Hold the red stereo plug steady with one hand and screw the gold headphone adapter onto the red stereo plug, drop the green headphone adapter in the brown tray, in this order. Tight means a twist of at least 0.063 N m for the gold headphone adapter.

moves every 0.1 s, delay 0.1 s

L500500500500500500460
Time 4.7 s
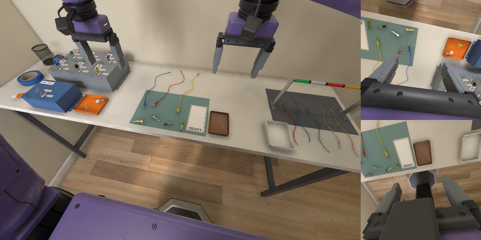C554 R537561335500600500598500480094e584520267 L440567354500600500402500520094e446505270

L502505498500503500460
L505514496500508500460
L509525493500517500474
L513534490500526500500
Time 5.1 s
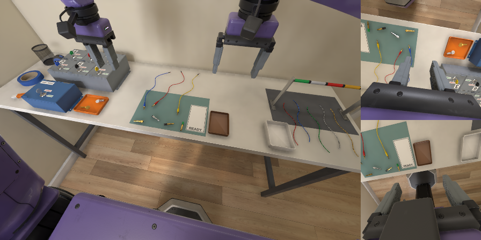C554 R537561335500600500598500480094e584520267 L441571353500600500404500528028e446505270

L516540487500535500500
L518543486500542500500e493499497
L519543485500547500500e493499499
L519543486500549500500
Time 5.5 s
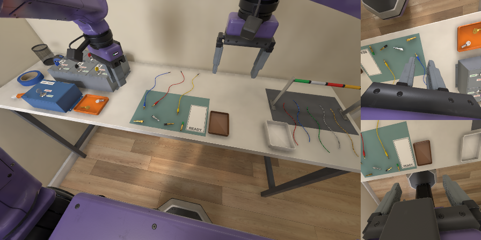C554 R537561335500600500598500480094e584520267 L448587348500600500432500573028e443504269

L518543486500549500500
L517544486500548500500
L516547487500547500500
L516550487500545499500
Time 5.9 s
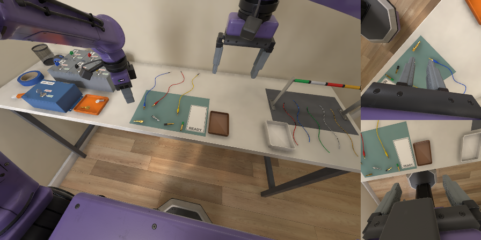C554 R537561335500600500598500480094e584520267 L453600344499600500475500597028e438505272

L514550489500537499500
L511548492500524499500
L507541495501513500500
L504532497
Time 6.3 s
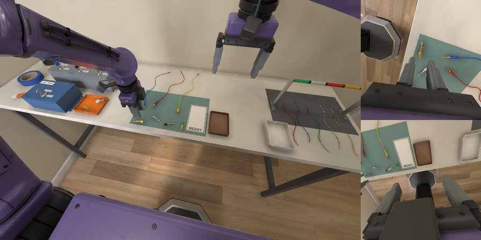C554 R537561335500600500598500480094e584520267 L457617341500600499510501600028e435509280

L502520498
L500510499
hold
hold
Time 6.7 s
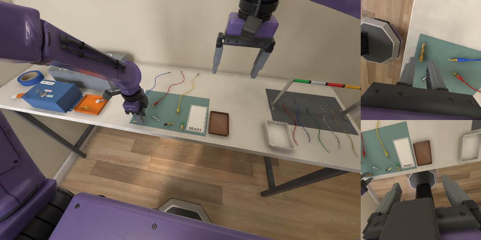C554 R537561335500600500598500480094e584520267 L457622340500600500511500599028e436510283

hold
L500501500
L500503500
L500505499500499500500
L500506499
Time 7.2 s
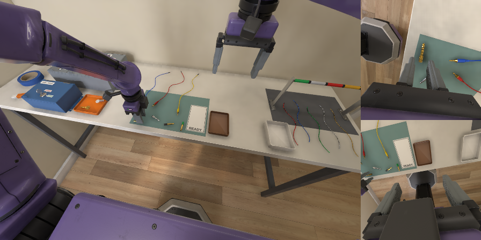C554 R537561335500600500598500480094e584520267 L457623340500600500511500599028e436510283

L499507500
L499507500
L499507500
L500506500
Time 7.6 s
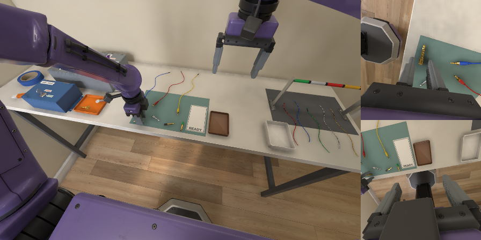C554 R537561335500600500598500480094e584520267 L457626340500600500510500599028e436511284

L500505500
L500504500
L500503500
L500503500
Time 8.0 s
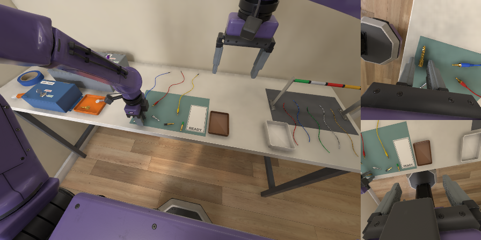C554 R537561335500600500598500480094e584520267 L457627340500600500510500599028e437512286

L500503500
L501504500
L501504500
L500504500
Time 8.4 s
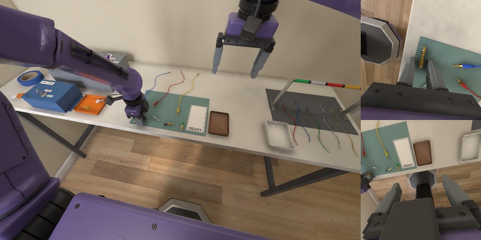C554 R537561335500600500598500480094e584520267 L457628340500600500510500599028e437512286

L500504499
L500500500
hold
hold
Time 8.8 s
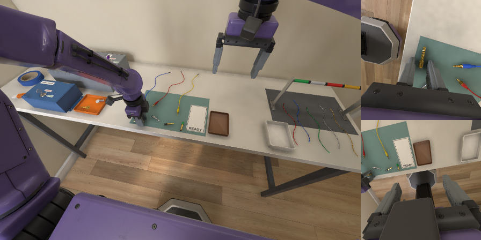C554 R537561335500600500598500480094e584520267 L457628340500600500510500599028e437512286

hold
hold
hold
R500500500500500500460 L500500500500500500472
R500500500500500500460
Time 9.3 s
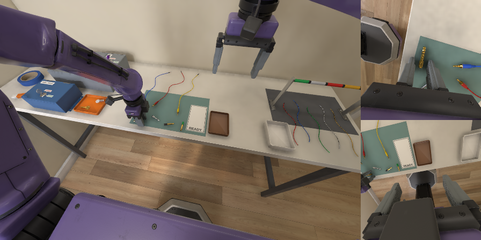C554 R537561335500600500598500480065e584520267 L457628340500600500510500599008e437512286

R500500500500500500460
R500500500500500500471
hold
hold
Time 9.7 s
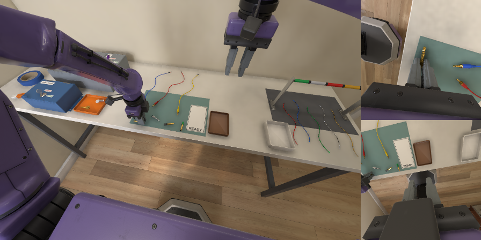C554 R537561335500600500598500480025e584520267 L457628340500600500510500599008e437512286

R499501500 L500498500500499500500
R496503502501500501500 L501489501
R492507503501501503500 L504481502499495499500
R487511506502502505500 L509476505497483495500
R483514508503503507500 L513476507493469491500
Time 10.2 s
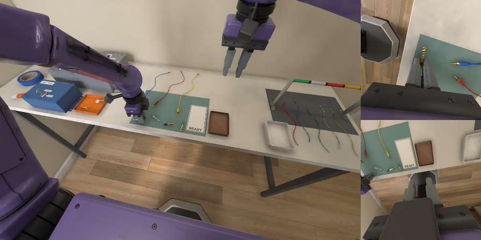C554 R535563336497600501598503479025e585521268 L458623341502600499503501600008e436511284

R479517510504504509500 L517479510490457489500
R477519511505504511500 L519482511487451488500
R476519511505505512500 L521485512484448489500
R477519511506505513500 L522487512481447489500
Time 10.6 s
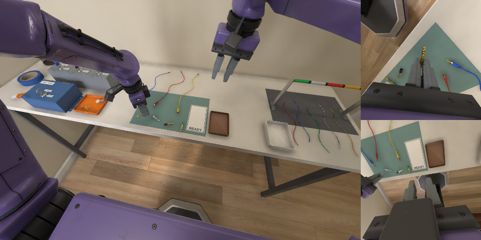C554 R527569339486599507596515475025e588525271 L465617345517598491452517586008e436512285

R477518511506505514500 L522489512478448490500
R476518512506505515500 L522490512476449491500
R476518512505506515500 L522491511474450493500
R476518511505506515500 L522491511471451494500
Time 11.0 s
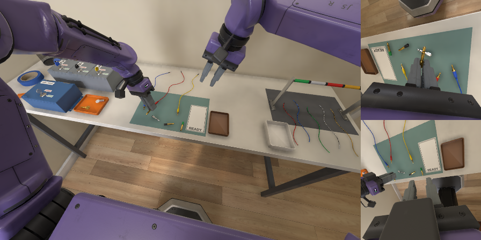C554 R519575343471595514590532470025e592531274 L472613349536591481416541536008e437516291

R476518511505505515500 L522492511469452496500
R476517511505505516500 L522492511466453497500
R476517511505505516500 L523492511464455498500
R477518511505505515500 L523491510462457499500
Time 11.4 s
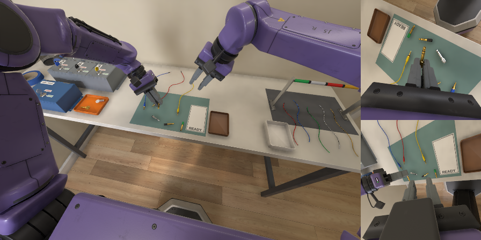C554 R511581347456587521581549467025e595538277 L480610352553580473416545469008e437521298

R478518511504505514500 L523490509461459500500
R478518510504504513500 L523489509460462501500e501517516
R481517509503503510500 L522489507463467501500e501515514
R484516507502501507500 L519489505468474501500e501512510
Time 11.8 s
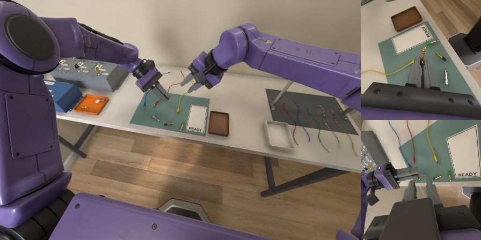C554 R503588351445579528571562466025e597545280 L488607356567567466442518421008e438527303

R489512506 L516489502478483501500
R492508504 L513489500487490500500
R496505502 L509492499
hold
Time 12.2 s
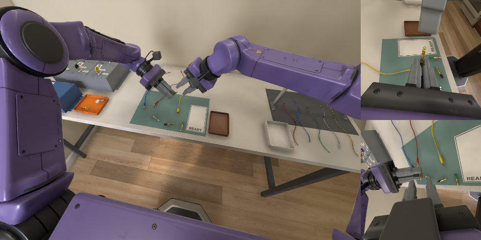C554 R500591352442577528569564466025e595547282 L492603356572560464455500410008e438528305

hold
hold
hold
R497503501
R495506502e494499503
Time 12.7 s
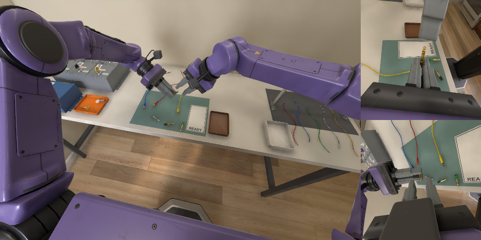C554 R500592353442577528569564466025e595547283 L493603356572560464456500410008e438528304

R491512504
R489514506
R489514506
R490513505
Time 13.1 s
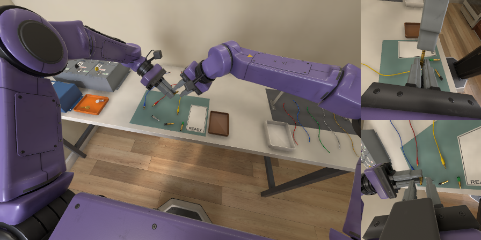C554 R496596354443577528569564466025e592548285 L493603356572560464456500410008e438528304

R493509504
R495506502
R498503501
hold
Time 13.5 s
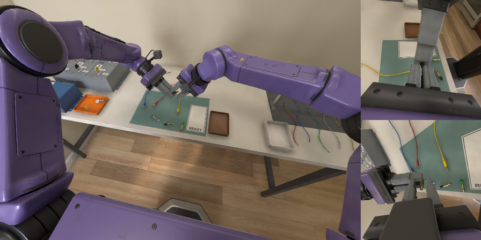C554 R494599355442577528569564466025e590549286 L493603356572560464456500410008e438528304

hold
hold
R500500500500500500476
hold
hold
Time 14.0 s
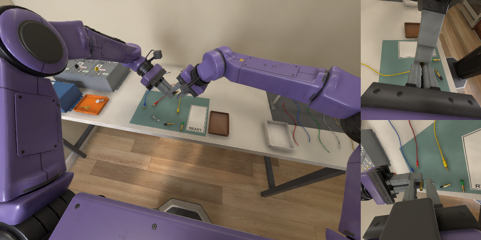C554 R494599355442577528569564466005e590550286 L493603356572560464456500410008e438528304

hold
hold
hold
L500500500500500501520
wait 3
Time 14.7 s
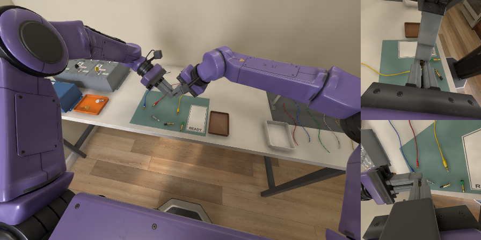C554 R494599355442577528569564466005e590550286 L493603356572560464456500410027e438528304

hold
hold
L495500502
L486502507
L478505512507505501500
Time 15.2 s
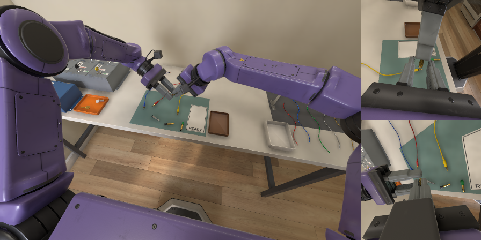C554 R494599355442577528569564466005e590550286 L491603357572560464456500410028e437529305

L472509515518513502500
L472511515530523504500
L475512514538531506500
L478513512541538509500
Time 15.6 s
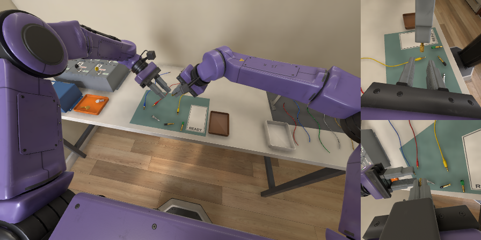C554 R494599355443577528569564466005e590550286 L482607362562572469437522425028e438529305

L481514511540542511500e523487489
L482514510538545512500e526487488
L484514509535548514500
L485514509531550516500
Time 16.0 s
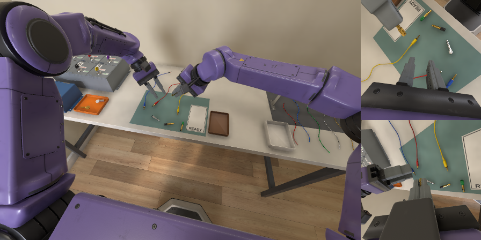C554 R494599355443577528569564466005e590550286 L476611365541589479410535472028e445524301

L487515508527551518500
L489516507522549518500
L491517506517543517500
L493517504512534514500
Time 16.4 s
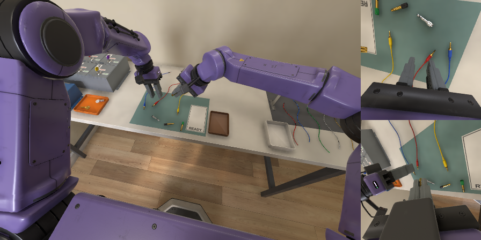C554 R494599355443577528569564466005e590550286 L472616368513599493408515536028e453523298

L495516503507523510500
L497513501504513506500
hold
hold
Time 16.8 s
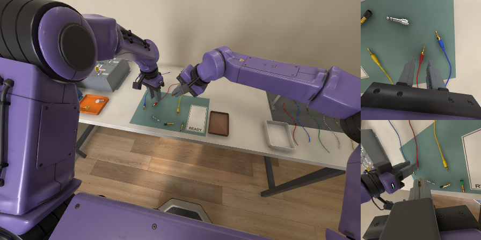C554 R494599355442577528569564466005e590550286 L470622369501600500420501561028e456524298

hold
hold
L500505500
L500511500
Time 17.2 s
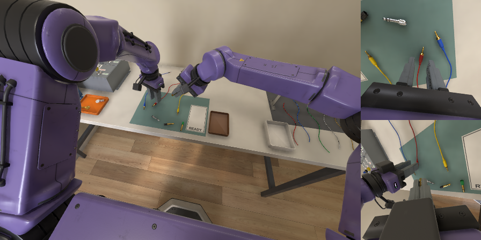C554 R494599355442577528569564466005e590550286 L470623369500600500420500561028e457524298

L500515500
L500515500
L500512500
L500509500
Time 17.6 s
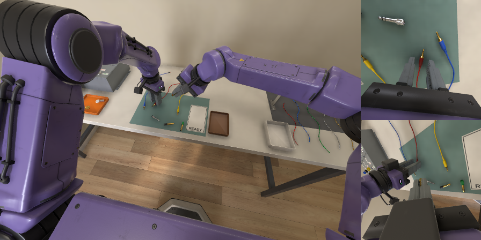C554 R494599355442577528569564466005e590550286 L470627369500600500420500561028e457526300

hold
hold
hold
hold
L500500500500500500472
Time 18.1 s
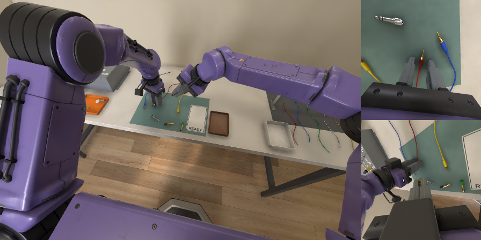C554 R494599355442577528569564466005e590550286 L470628369500600500420500561028e457526300

hold
hold
hold
L500495500500498500500
R499499500 L500486500499495499500
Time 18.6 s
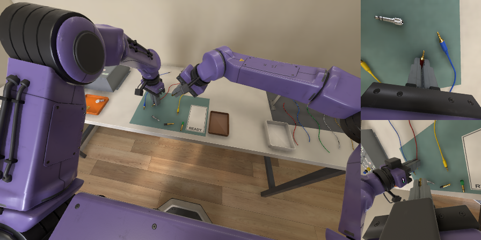C554 R494599355442577528569564466005e590550286 L470628369500600500420500560008e457526300

R497498502 L500479500496487495500
R495496503 L500477500493475490500
R493495505 L501479500488464485500
R491493506 L501483500483456483500
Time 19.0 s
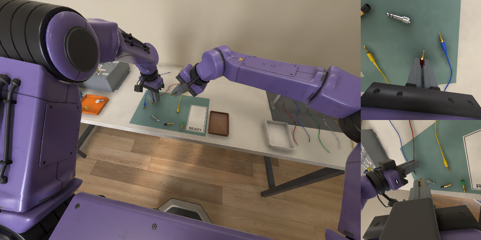C554 R493598356442577528569564466005e588549287 L470621369510599495408512538008e453525300

R490491507 L502485500479453483500
R490490507 L502486499476452485500
R490489507 L503487499472453486500
R490490508 L503488499469454487500
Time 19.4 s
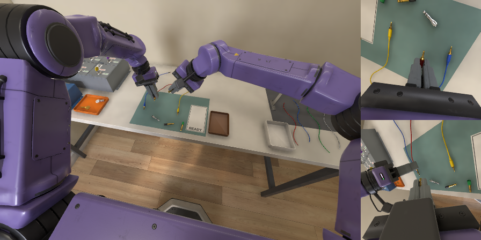C554 R490595359443577528569564466005e585549288 L471616369535592482408531478008e444528304

R489491508 L503488499466456489500
R489494508 L504487499463458491500
R490496507 L504487499463462492500
R491499506 L505487498466468494500
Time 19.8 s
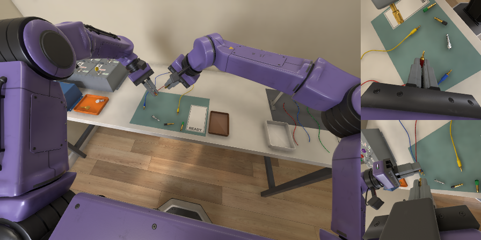C554 R487592361443577528569564466005e580549290 L472612368556578471432523431008e435534309

R493501504 L506488498473477496500
R495502502 L507488497482485497500e496504502
R498502502 L506489497490492498500
hold
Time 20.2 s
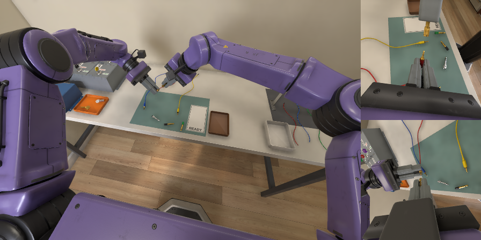C554 R484593362443577528569564466005e578550290 L474608368568565466454502411008e433537310

R500500500 L502497498498499500500
hold
hold
hold
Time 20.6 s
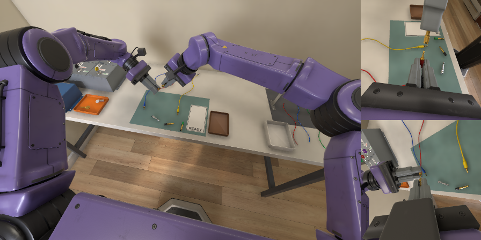C554 R484593363442577528569564466005e578550291 L475607367569564466456500410008e433536310

hold
R499501501
R498503502
R496505502
R496506502
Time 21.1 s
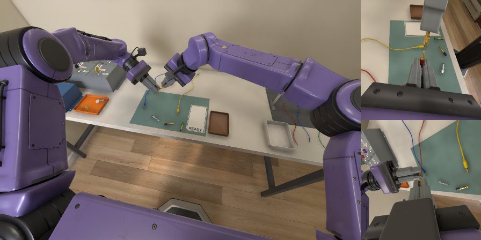C554 R483594363442577528569564466005e577550291 L475607367569564466456500410008e433536310

R496505502
R496505502
R496505502
R496506502
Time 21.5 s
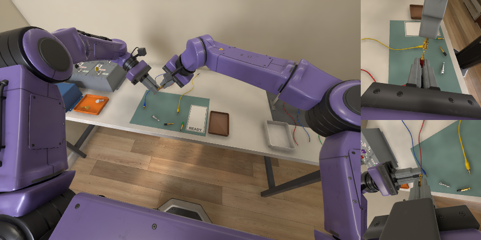C554 R482595364442577528569564466005e575551292 L475607367569564466456500410008e433536310

R496506502
R496506502
R496505502
R496505502
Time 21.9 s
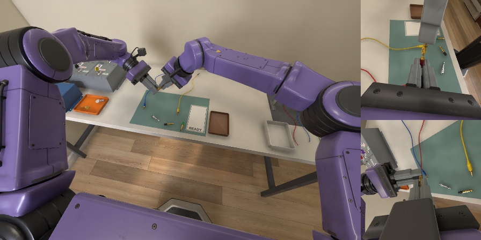C554 R480598365442577528569564466005e574552292 L475607367569564466456500410008e433536310

R497503501
R498503501
R499502500
R499502500
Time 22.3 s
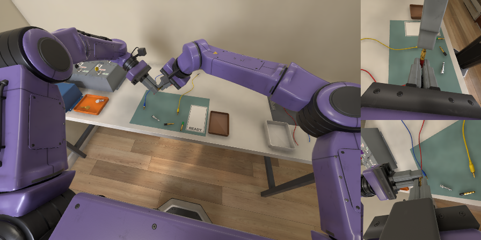C554 R480598365442577528569564466005e573553293 L474607367569564466456500410008e433536310

hold
hold
R499501500486519507500
R499501500471538514500e497493498
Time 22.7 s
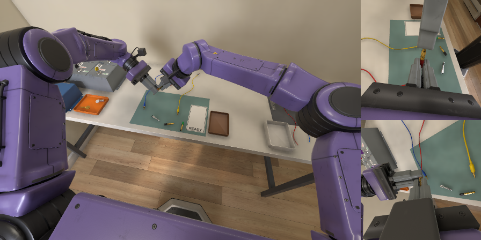C554 R480599365442577528566564461005e573553293 L474607367568564466456500410008e433536310

R499501499461552519500
R499501499458557521500
R499501499457558521500
R499501499457558521500
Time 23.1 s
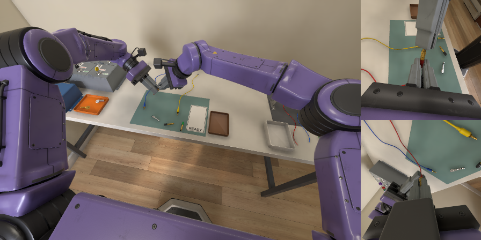C554 R480599365442577529509541409005e572550292 L474607367569564466456500410008e433536310

R499501499456557521500e493490497
R499501499456558521500
R498501500457558521500
R498500500457558521500
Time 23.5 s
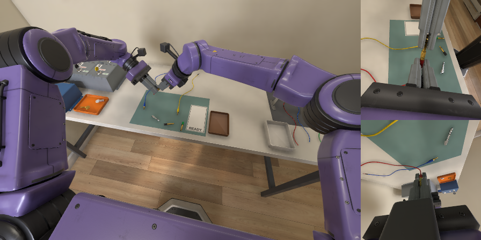C554 R479598365442577528443487419005e570546291 L474607367569564466456500410008e433536310

R498501500457558521500
R498501500457558521500
R499501500457558521500e490487495
R499500500457558521500
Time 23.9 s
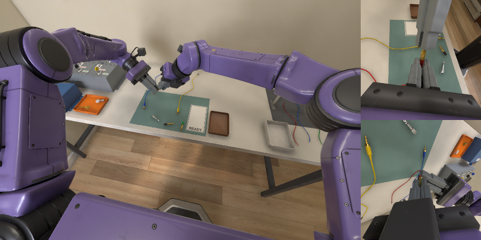C554 R479598365443577528420440499005e568543289 L474607367569564466456500410008e432536310

R499500500457558521500
R499501500457558521500e492493497
R499501501457558521500e496498499
R499501501457558521500
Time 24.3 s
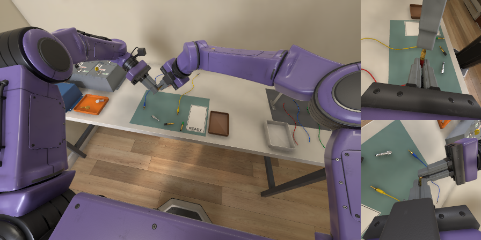C554 R479598365443577528454441567005e566540288 L474607367569564466456500410008e433536310

R499501501457558522500e497500501
R499501501457558521500e499502501
R499501501457558521500e501504502
R499501501459554520500
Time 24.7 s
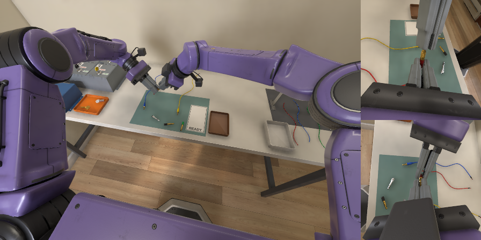C554 R479599365443577528532490594005e565540288 L474607368569564466456500410008e433536310

R500501501471539515500
hold
R499501500 L501499499
hold
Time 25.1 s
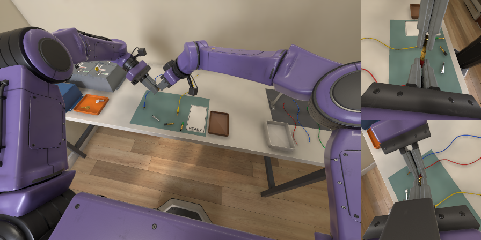C554 R479599365442577528555511583005e565540288 L474607368569565466456500410008e433536310

hold
R499501500500500500500
R499501500500500500514
R499501500500500500513
hold
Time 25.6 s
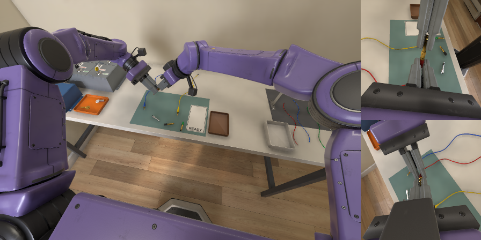C554 R479599365442577528556512582019e565540288 L475607367569564466456500410008e433536310

hold
R500500500508490496500
R500500500521472489500
R499501500534455483500
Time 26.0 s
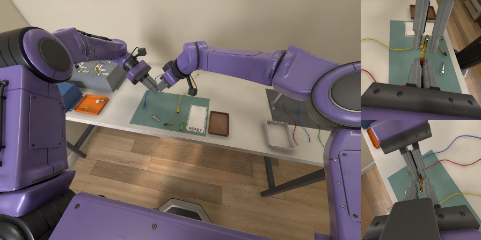C554 R479599365443577528546502589018e565540288 L475607367569564466456500410008e433536310

R499501501540446480500
R499502501542443479500
R499502501543443479500
R498502501543442479500
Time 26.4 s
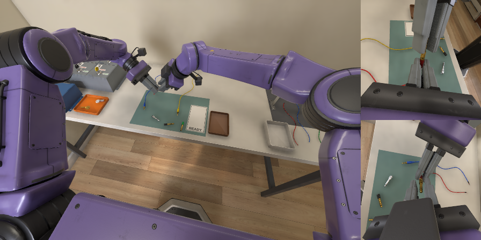C554 R479600366443577528480453586018e568545290 L475607367569564466456500410008e433536310

R498502500543442479500e503510504
R499502500543442479500
R499501500543443479500
R499502500543443479500
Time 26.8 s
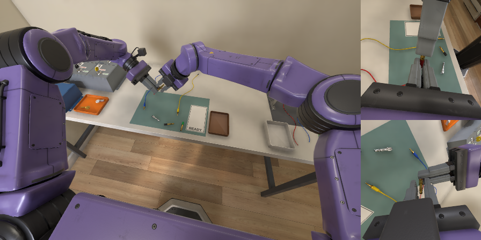C554 R478600366443577528425437521018e569549292 L475607367569564466456500410008e433536310

R499501501543443479500
R498502501543442479500
R498502501543442479500
R498502500543442478500
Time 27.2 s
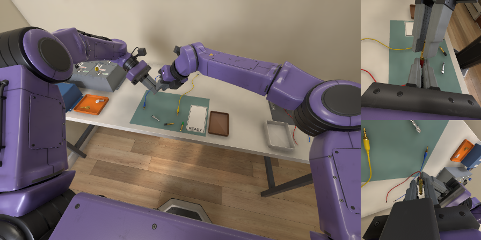C554 R477601366443577528431473433018e570553293 L475607367569564466456500410008e433536310

R499501500543442479500
R499502500543443479500e500505502
R499502501543443479500
R499502501543442479500
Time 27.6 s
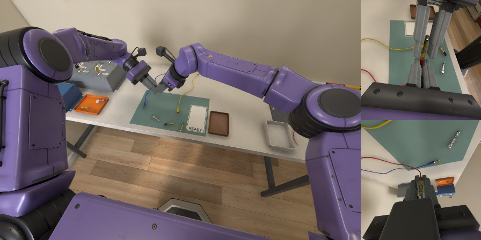C554 R477602366443577529481522404018e570555294 L475607367569564466456500410008e433536310

R499501500543442478500
R499500500543442478500
R500499500543443478500
R500500500535453483500
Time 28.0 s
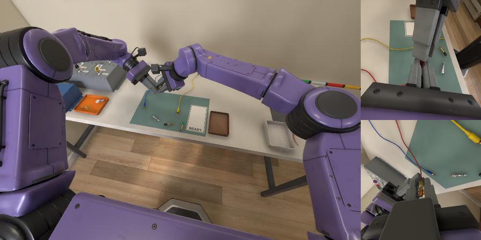C554 R477602366443577529551560439018e570557294 L475607367569564466456500410008e433536310

R500500500521471489500
R500500500509487495500
hold
hold
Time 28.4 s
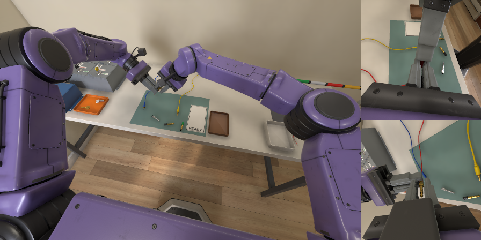C554 R477602366443577528569564466018e570558294 L475607367569564466456500410008e433536310

hold
R500500499500500500482
hold
hold
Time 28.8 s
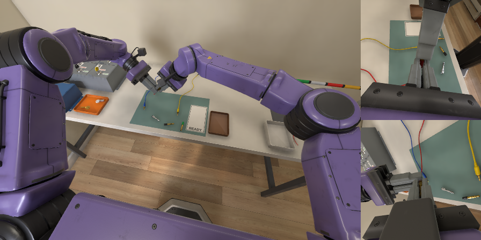C554 R477602366443577528569564466008e570558294 L475607367569564466456500410008e433536310

hold
R500500500498503502500
R500500500486519507500
R500500500472537514500
R500500500462551519500e498494499
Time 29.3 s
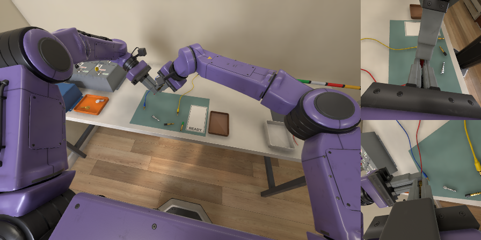C554 R477602366443577528557562445008e570558294 L475607367569564466456500410008e433536310

R500500500459556521500
R500500500458557521500
R500500499458558522500
R500500500457558522500
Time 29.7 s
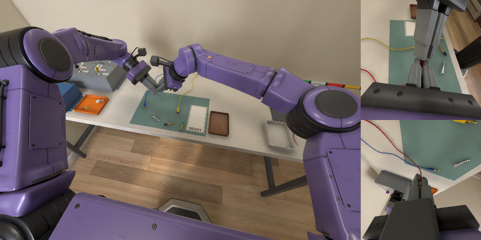C554 R477602366443577529482522404008e570556294 L475607367568564466456500410008e433536310

R500500499457558522500
R500500500457558521500e497491497
R500500499457558521500
R500500499457557521500
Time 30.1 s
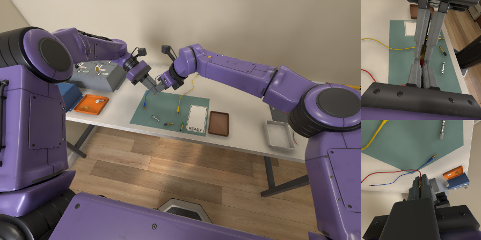C554 R477602366443577529431474433008e569553293 L475607367569564466456500410008e433536310

R500500499457557521500
R500500499457557522500
R500500499457558522500
R500500499457558522500e495489497
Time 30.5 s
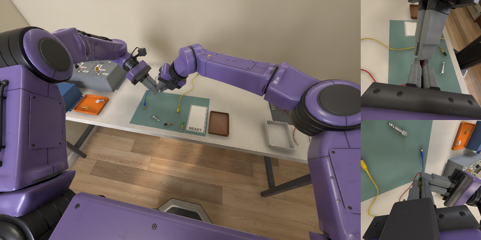C554 R477602366443577529422438510008e568551293 L475607367568564466456500410008e433536310

R500500499457557521500
R499500499457557521500
R499500499457557521500
R500500499457558522500
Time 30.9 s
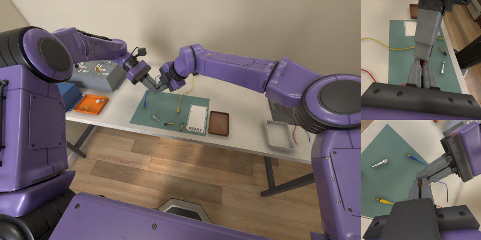C554 R477602366443577529470448580008e566547291 L474607367568564466455500410008e433536310

R500500499457558522500
R500500499457558522500e491487495
R500500500459554520500
R499500500471538514500
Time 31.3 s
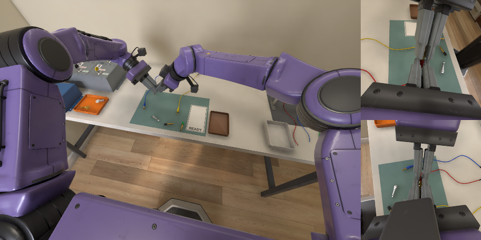C554 R477602366443577528547502588008e564543290 L475607367569564466456500410008e433536310

R500500500485520508500
R500500500495507503500
hold
hold
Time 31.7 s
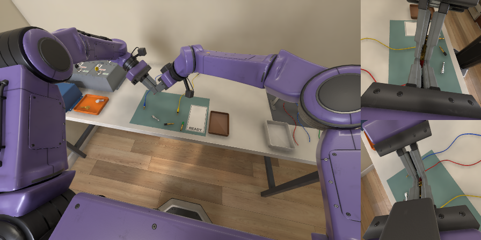C554 R477602366443577528556511582008e563542289 L475607367569564466456500410008e433536310

hold
R499500500500500500515
R500500500500500500510
hold
hold
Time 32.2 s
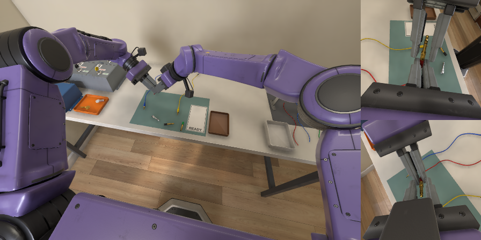C554 R477602366443577528556511582018e563542289 L475607367569564466456500410008e433536310

R500500499508490496500
R500500499521471489500
R500500500533455483500
R500500500540446480500
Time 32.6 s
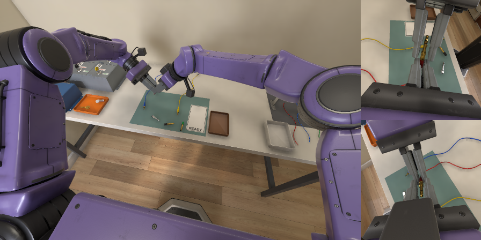C554 R477602366443577528532489594018e564544290 L475607367569564466456500410008e433536310

R500499500542443479500
R500499500543442479500
R500499500543442479500
R500500500543443479500e505508503
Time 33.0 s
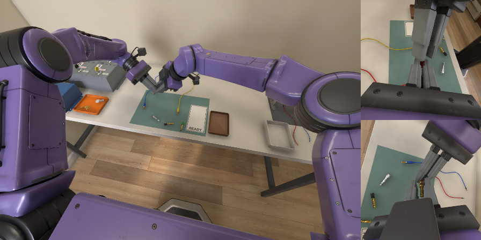C554 R477602366443577528471449581018e567548292 L475607367569564466456500410008e433536310

R500500500542443479500
R500500500543442479500
R500500500543442479500
R500500500543442479500
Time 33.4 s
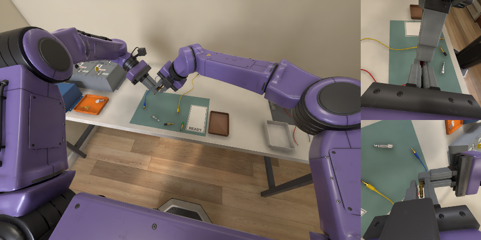C554 R477602366443577528422438511018e568551293 L475607367569564466456500410008e433536310

R500500500543443479500
R500499500543443479500
R500500500543442479500
R500500500543442479500e501504501
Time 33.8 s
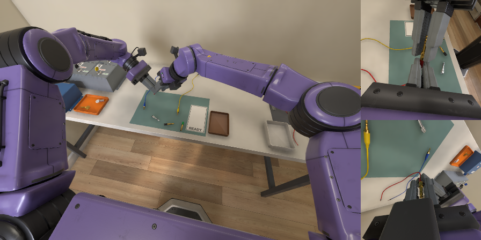C554 R477602366443577528431473433018e569555294 L475607367569564466456500410008e433536310

R500500500543442479500
R500500500543443478500
R500500499543443478500
R500500499543442478500
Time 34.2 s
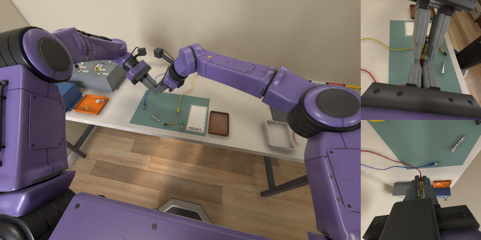C554 R477602366443577529500535406018e570556294 L475607367569564466456500410008e433536310

R500499500542442479500
R500499500542442479500
R500500500535453483500
R500500500522471489500
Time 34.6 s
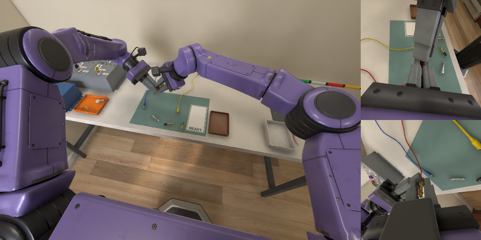C554 R477602366443577528557562446018e570558294 L475607367569564466456500410008e433536310

hold
hold
R500500500500499500500
hold
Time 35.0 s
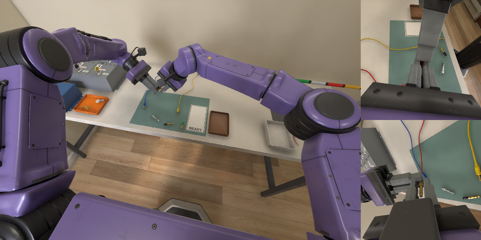C554 R477602366443577529569564466018e570558294 L475607367569564466456500410008e433536310

hold
hold
R500500499500500500482
hold
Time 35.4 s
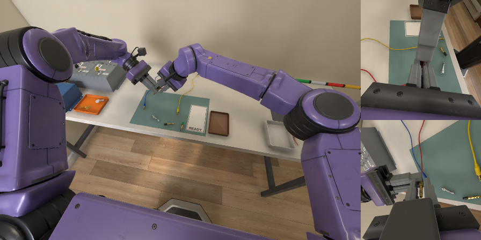C554 R477602366443577528569564466009e570559294 L475607367569564466456500410008e433536310

hold
hold
R500499500498503501500
R500499500486519507500
R500499500473537514500
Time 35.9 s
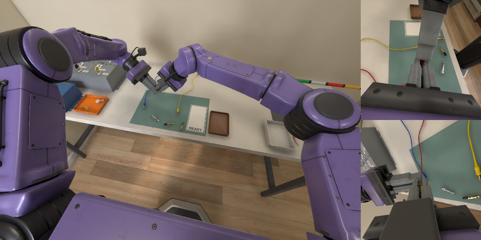C554 R477602366443577528568564463009e570558294 L475607367569564466456500410008e433536310

R500500500463551519500e499493499
R500500500459556521500
R500500499457557521500
R500500499457558522500
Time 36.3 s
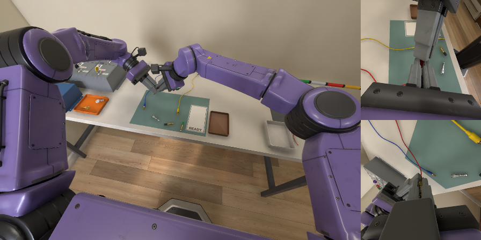C554 R477602366443577529518546413009e570557294 L475607367569564466456500410008e433536310

R500500500457558521500
R500500500457558521500
R500500500457557521500
R500500499458558522500e498491498
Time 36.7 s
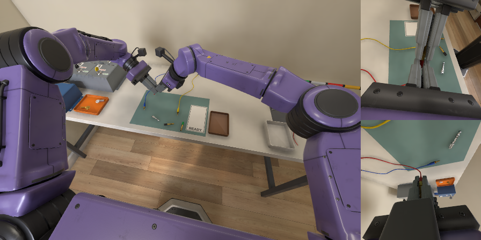C554 R477602367443577528443487419008e569555294 L475607367569564466456500410008e433537310

R500500499457558522500
R500500499457558521500
R500500499457557521500
R500500499457557521500
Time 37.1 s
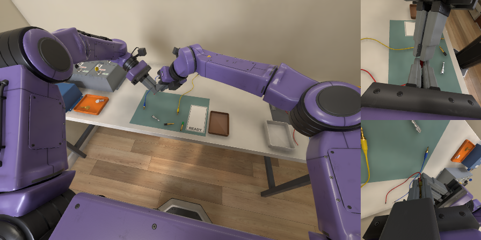C554 R477602367443577529418443489008e568552293 L475607367569564466456500410008e433536310

R500500499457558522500
R500500499457558522500e495489497
R500500499457558522500
R499500499457557521500
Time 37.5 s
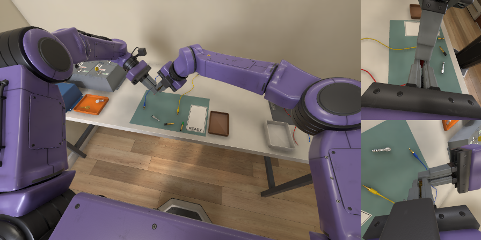C554 R477602366443577529448439559008e567549292 L475607367568564466455500410008e433536310

R500500499457557521500
R500500500457557521500
R500500500457558522500
R500500500459555521500e491488495
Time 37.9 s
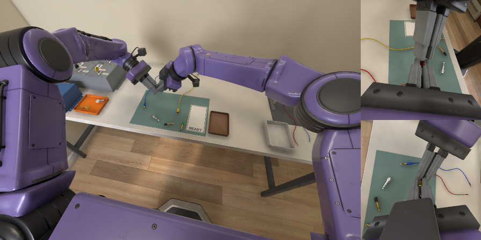C554 R477602366443577528524483595008e565545291 L475607367569564466456500410008e433536310

R500500499471539514500
R500499499485520507500
hold
R500500500
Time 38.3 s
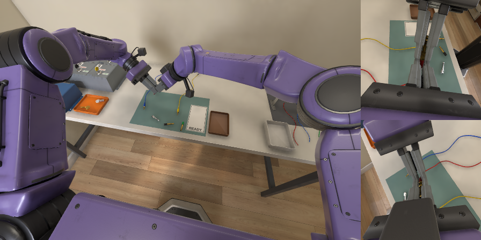C554 R477602366443577529556511582008e563542289 L475607367569564466456500410008e433536310

hold
hold
R500500500500500500514
R500500500500500500510
hold
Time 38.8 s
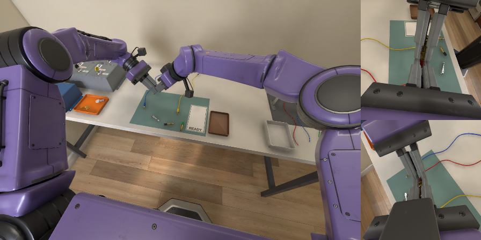C554 R477602366443577528556511582021e563543290 L475607367569564466456500410008e433536310

hold
R500500499507490497500
R500500499521472490500
R500500499533455484500
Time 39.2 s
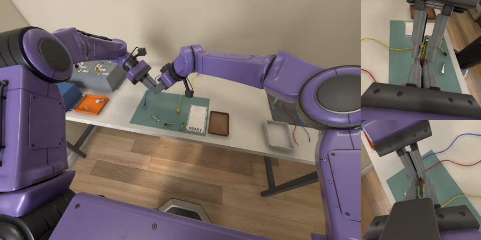C554 R477602366443577528546502589018e564543290 L475607367569564466456500410008e433536310

R500500500540446480500
R500499501542443479500
R500499501543442479500
R500500500543442479500
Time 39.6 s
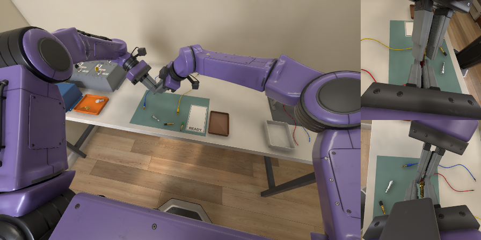C554 R476602366443577528480454586018e566548292 L475607367569564466456500410008e433536310

R500500500543442479500
R500500500543443479500e504507502
R500500500543443479500
R500499499543443479500
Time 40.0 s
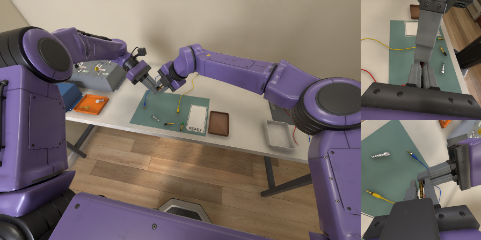C554 R476602367443577528430436532018e568551293 L475607367569564466456500410008e433536310

R500499499543442479500
R500500500543442479500
R500500500543442479500
R500500500543442479500
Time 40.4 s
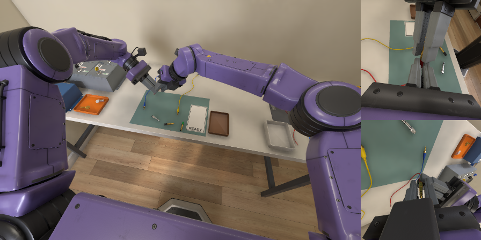C554 R476602366443577528423461450018e569554294 L475607367569564466456500410008e433536310

R500500500543442479500
R500500500543442479500
R501500500543443479500e501502501
R500499500543443479500
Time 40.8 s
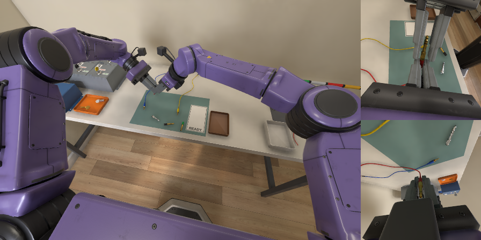C554 R476602366443577528473515405018e570557294 L475607367569564466456500410008e433536310

R500499500543442479500
R500500500543442479500
R500500500543442478500
R500500500535453482500
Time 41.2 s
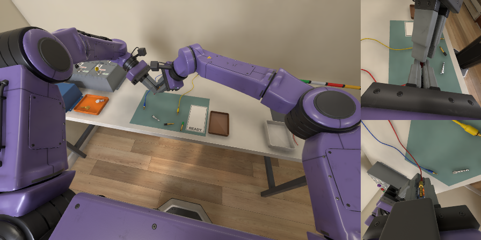C554 R477602366443577528551560438018e570558294 L475607367569564466456500410008e433536310

R500500500522471489500
hold
R500500499
hold
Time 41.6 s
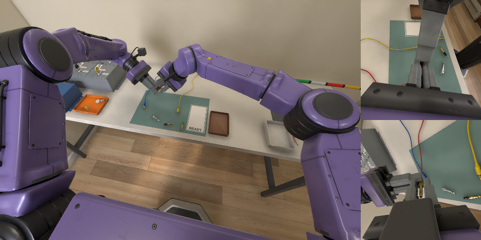C554 R477602367443577529569564466018e570559295 L475607367569564466456500410008e433536310

hold
R500499500500500500482
hold
hold
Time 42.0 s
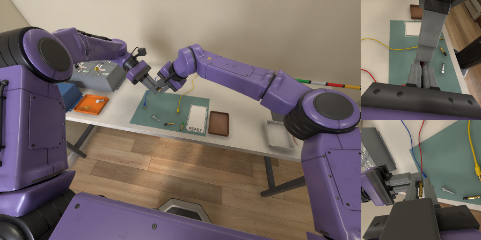C554 R476602366443577529569564466008e570558294 L475607367569564466456500410008e433536310

R500500500
R500500500498503501500
R500500500486519507500
R500500500472537514500
R500500500462551519500
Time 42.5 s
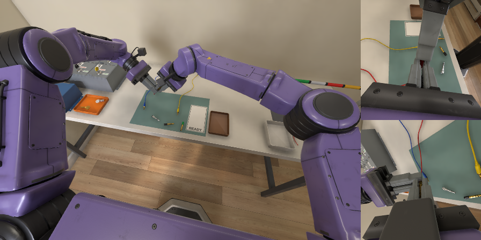C554 R476602366443577528556562445008e570558294 L475607367569564466456500410008e433536310

R500500500459556521500e499494499
R500500500458557521500
R500500500458557521500
R500500499457558522500
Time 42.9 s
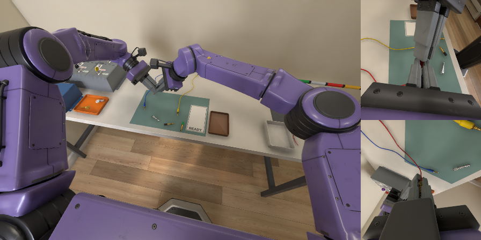C554 R476602366443577528500535406008e569557294 L475607367569564466456500410008e433536310

R500500500457558522500
R500500499457558522500e498492498
R500500499457558521500
R500500499457558521500
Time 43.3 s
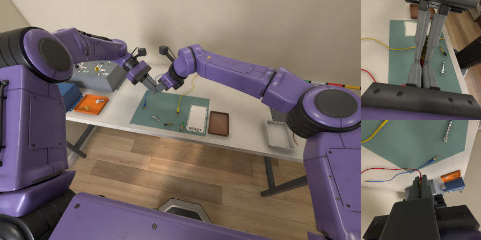C554 R476602367443577529436480425008e569554293 L475607367568564466456500410008e433536310

R500500499457557521500
R500500499457557522500
R500500499457557522500
R500500499457558521500e495489497
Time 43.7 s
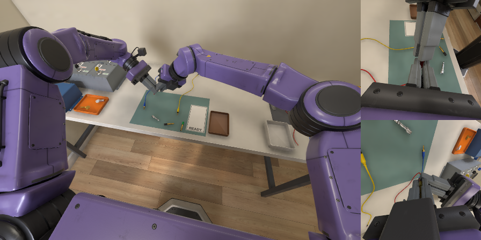C554 R477602367443577529422438510008e568552293 L475607367568564466456500410008e433536310

R499500499457558521500
R499500499457557521500
R499500499457557522500
R500500499457557522500
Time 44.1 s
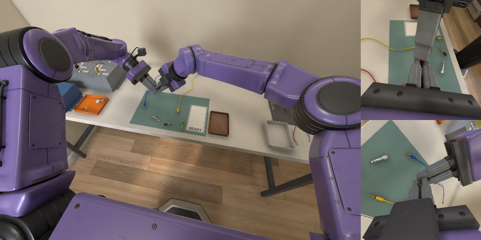C554 R477603367443577529462444574008e567549292 L474607367569564466456500410008e433536310

R500500499457558522500e492488496
R499500499457558521500
R499500500459555520500
R500500500471539514500
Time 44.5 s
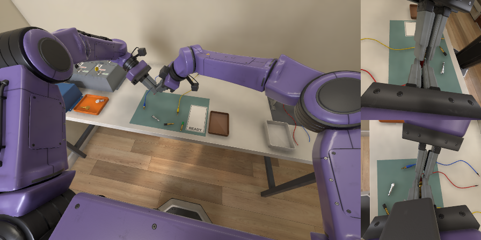C554 R476602367443577529540496591009e564544290 L475607367568564466455500411008e433536310

hold
R500500500495507503500
R500500499
hold
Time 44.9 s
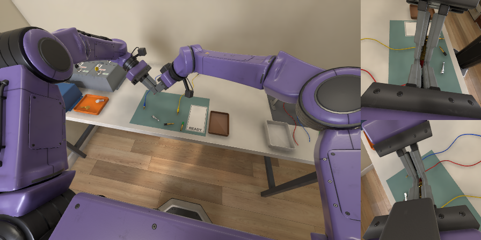C554 R476602367443577529556511582009e563543290 L475607367568564466455500410008e433536310

hold
hold
R500500500486518507500
R500500500475533512500
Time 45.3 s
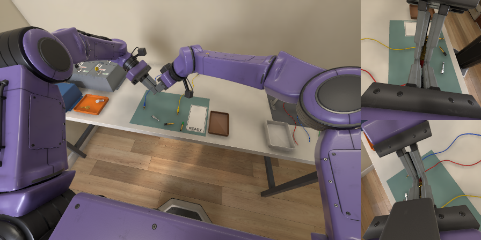C554 R476602366443577529559514579009e563543290 L475607367568564466455500411008e433536310

R500500500476531512500
hold
hold
hold
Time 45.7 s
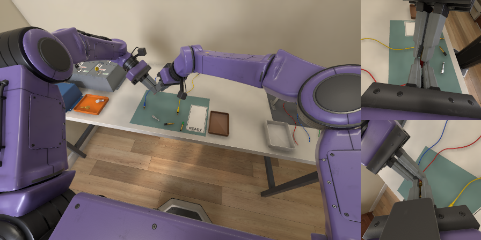C554 R476602367443577528575536556008e562542289 L475607367569564466456500410008e433536310

R500500500500501500500
hold
hold
hold
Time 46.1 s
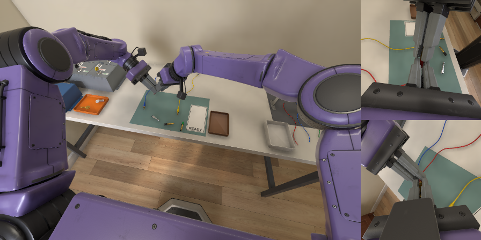C554 R476602367443577529576536555008e562542289 L475607367569564466456500410008e433536310

R500500500498502501500e497497499
R500500500497504502500e494494497
R500500500496505502500
R500500499497505501500e493494497
R500500500497504501500e493494497
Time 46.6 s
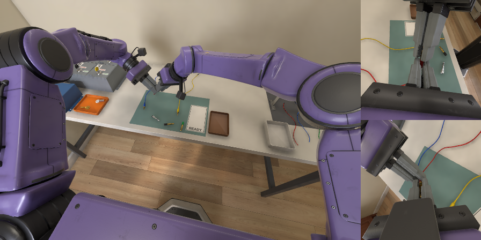C554 R476602367443577528577539551008e560540288 L475607367569564466456500410008e433536310

R500500500497503501500
R500500500498502501500
hold
hold
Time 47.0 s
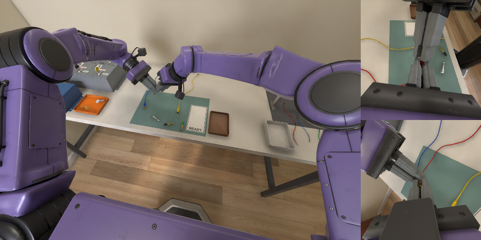C554 R476603367443577528578541547008e559539288 L475607367569564466456500410008e433537310

R500500500500500500520
hold
hold
hold
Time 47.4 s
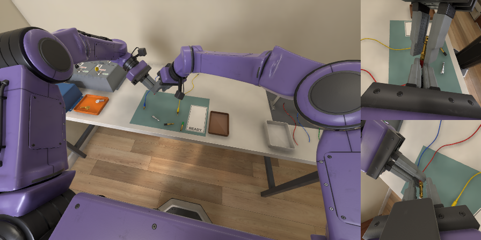C554 R476603367443577528578541547028e559539288 L475607367569564466456500410008e433536310

R501498499
R506492496
R513484491 L500500500501501500500
R523476484 L498504501505504501500
R532473476501498499500e529470478 L496507501511508502500
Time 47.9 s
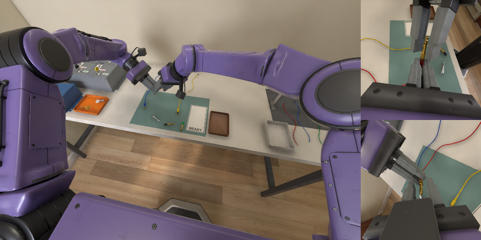C554 R479600365443577528578541547028e563535285 L475607367569564466455500411008e433537310

R534480471508485490500 L495510502519515503500
R532492469515469480500 L495511502527523504500
R526504470520456473500 L495511501533530506500
R521511474521449471500 L495511501535535507500
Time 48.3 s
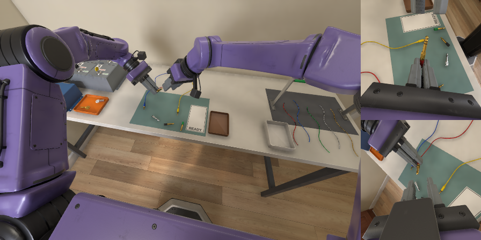C554 R491594354449583525567519572028e571527279 L473611368558576471435522427008e436533308

R518516477520445471500 L496511501534539509500
R515519479518442471500 L496511501532541510500
R513523480515441472500 L496511501530543512500
R512525481512440474500e489504506 L496511502527544513500
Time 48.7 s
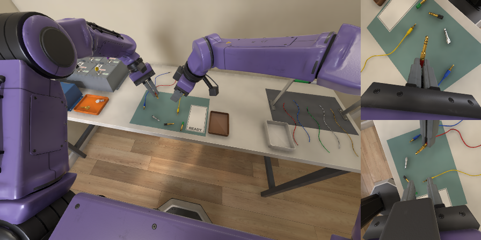C554 R496600347466592517508485599028e571527279 L471615369537591481408532477008e443527304

R510526482509440476500 L496512502524546515500
R509527483507439477500 L497513501521546516500e529492488
R508529484504438479500 L498514501518544516500e529495489
R508531485501439481500 L498516500514540515500
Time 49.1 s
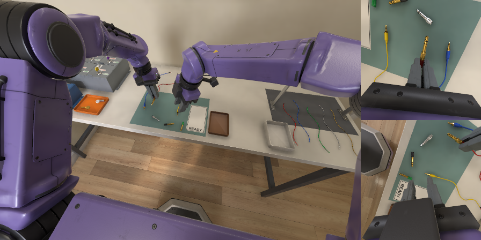C554 R499608342482598508445483582028e566530282 L470619369515598492406517528008e453524300

R506531488499446484500 L499519500509530512500
R505529491498455487500 L499522500505519508500
R503525494498470492500 L500520499
R502521496498483495500 L500514500
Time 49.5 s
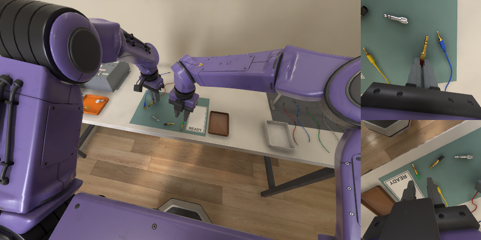C554 R501619337498600501405498530028e562535285 L470626369500600500420500560008e458526300

R501513498499493498500 L501507500
R500507499500497499500
hold
hold
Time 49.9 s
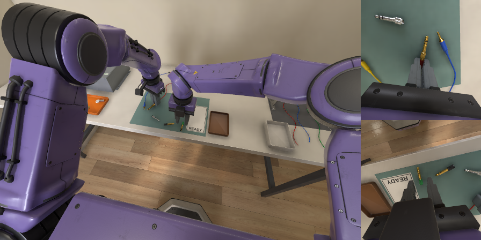C554 R502623337500600500403500524028e561537286 L470628369500600500420500560008e458526300

hold
L500500500500500500520
hold
hold
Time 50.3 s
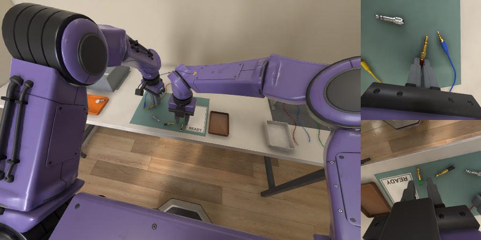C554 R502623337500600500403500524028e561537286 L470628369500600500420500560028e458526300

hold
L499498499
R500504499 L499490499
R500509498 L498479499
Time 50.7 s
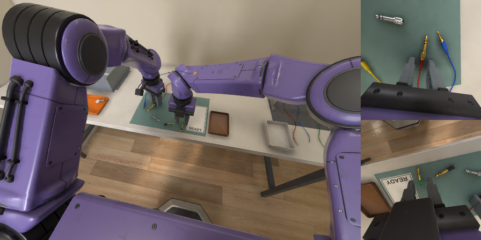C554 R502623337500600500403500524028e561537286 L470628369500600500420500560028e458526300

R500513498 L495466499
R500514499 L491457497
R500511499 L485454496
R500508500 L481456494
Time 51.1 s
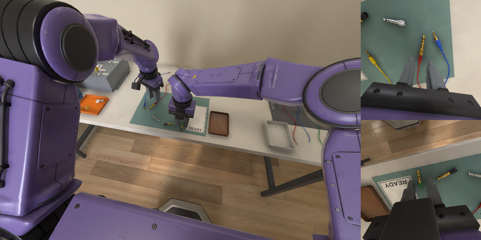C554 R501627336500600500403500524028e560539288 L468617368500600500420500560028e455520295

L482463495
L486471496
R501502500 L492483498
hold
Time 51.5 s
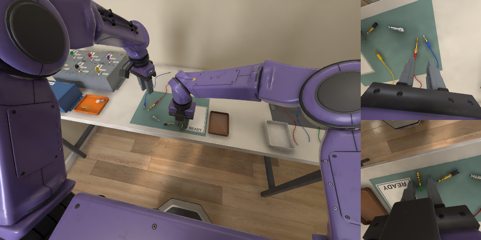C554 R501628337500600500403500524028e561539288 L462604367500600500420500560028e451516290

hold
L500500501
hold
hold
R501502500500500500472
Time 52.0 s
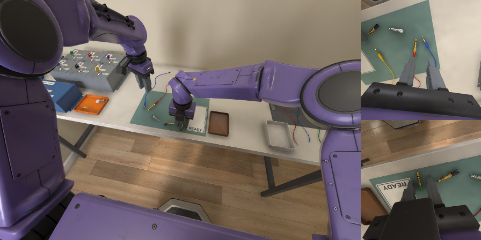C554 R502628337500600500403500524028e561539288 L462603367500600500420500560028e451516290

hold
hold
hold
R501497500
R503488500
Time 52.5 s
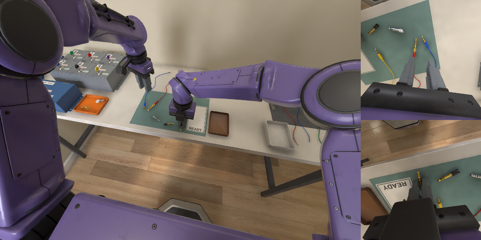C554 R502628337500600500403500524008e561539288 L462603367500600500420500560028e451516290

R512477501e507486492
R524468502
R538468503
R551473505
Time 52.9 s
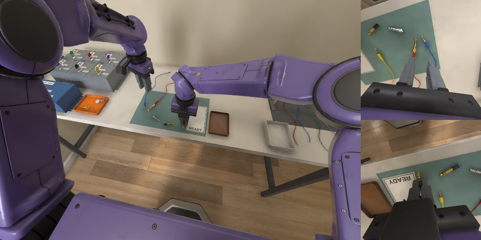C554 R509619337500600500403500524008e566533284 L462603367500600500420500560028e452516290

R560484506
R564495507
R561506506
R555516505
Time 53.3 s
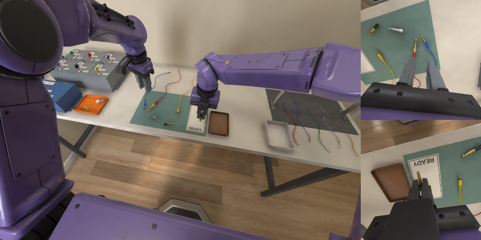C554 R526616339499600500403499524008e580531280 L462603367500600500420500560028e451516290

R543524503e521507497
R530528502
R517525501
R508517501
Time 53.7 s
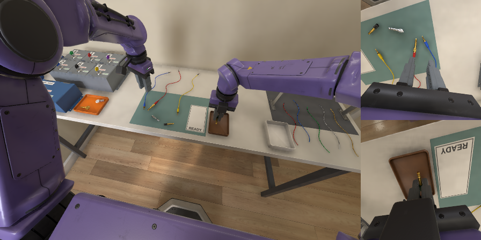C554 R541624340500600500403500524008e586534279 L462603367500600500420500560028e451516290

R503510501
hold
hold
hold
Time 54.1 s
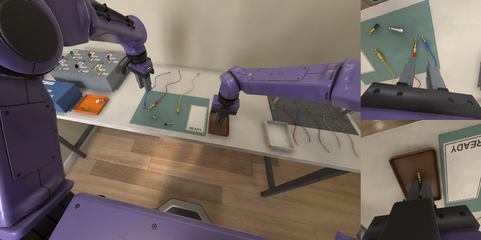C554 R542627341500600500403500524008e587535280 L462603367500600500420500560028e451516290

R499500500500500500518
hold
hold
hold
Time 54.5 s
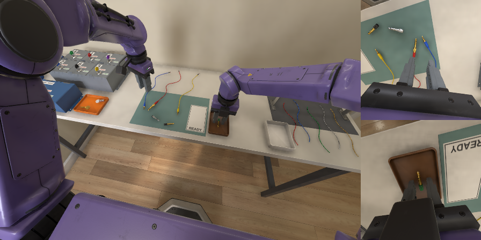C554 R542627341500600500403500524026e587535280 L462603367500600500420500560028e451516290

R500498500
R501490499
R502479499
R504466496
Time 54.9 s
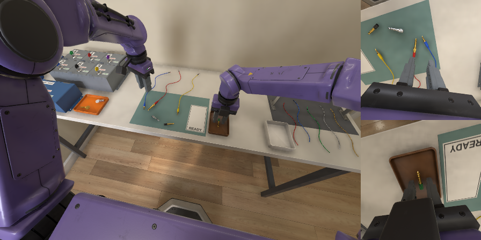C554 R542623340500600500403500524026e587534279 L462603367500600500420500560028e451516290

R508457494
R512454490
R515456488
R514464488
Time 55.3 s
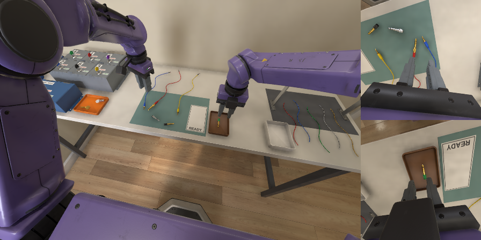C554 R546608337500600501403500524026e590528272 L462603367500600500420500560028e451516290

R511472491
R506483494
hold
hold
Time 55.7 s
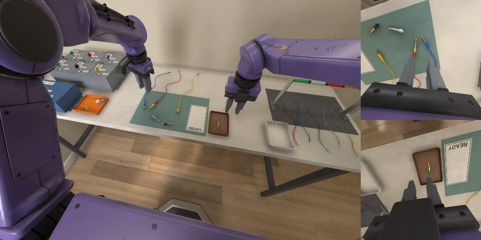C554 R548602335500600500403500524026e593525268 L462603367500600500420500560028e451516290

hold
hold
hold
hold
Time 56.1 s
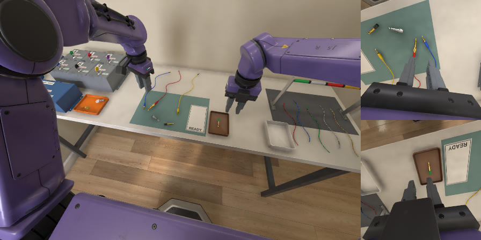C554 R548602335500600500403500524026e592525268 L462603367500600500420500560028e451516290

hold
hold
hold
hold
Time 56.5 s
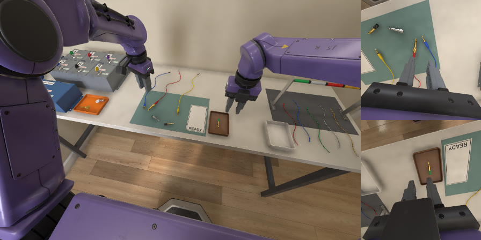C554 R548602335500600500403500524026e592525268 L462603367500600500420500560028e451516290

done
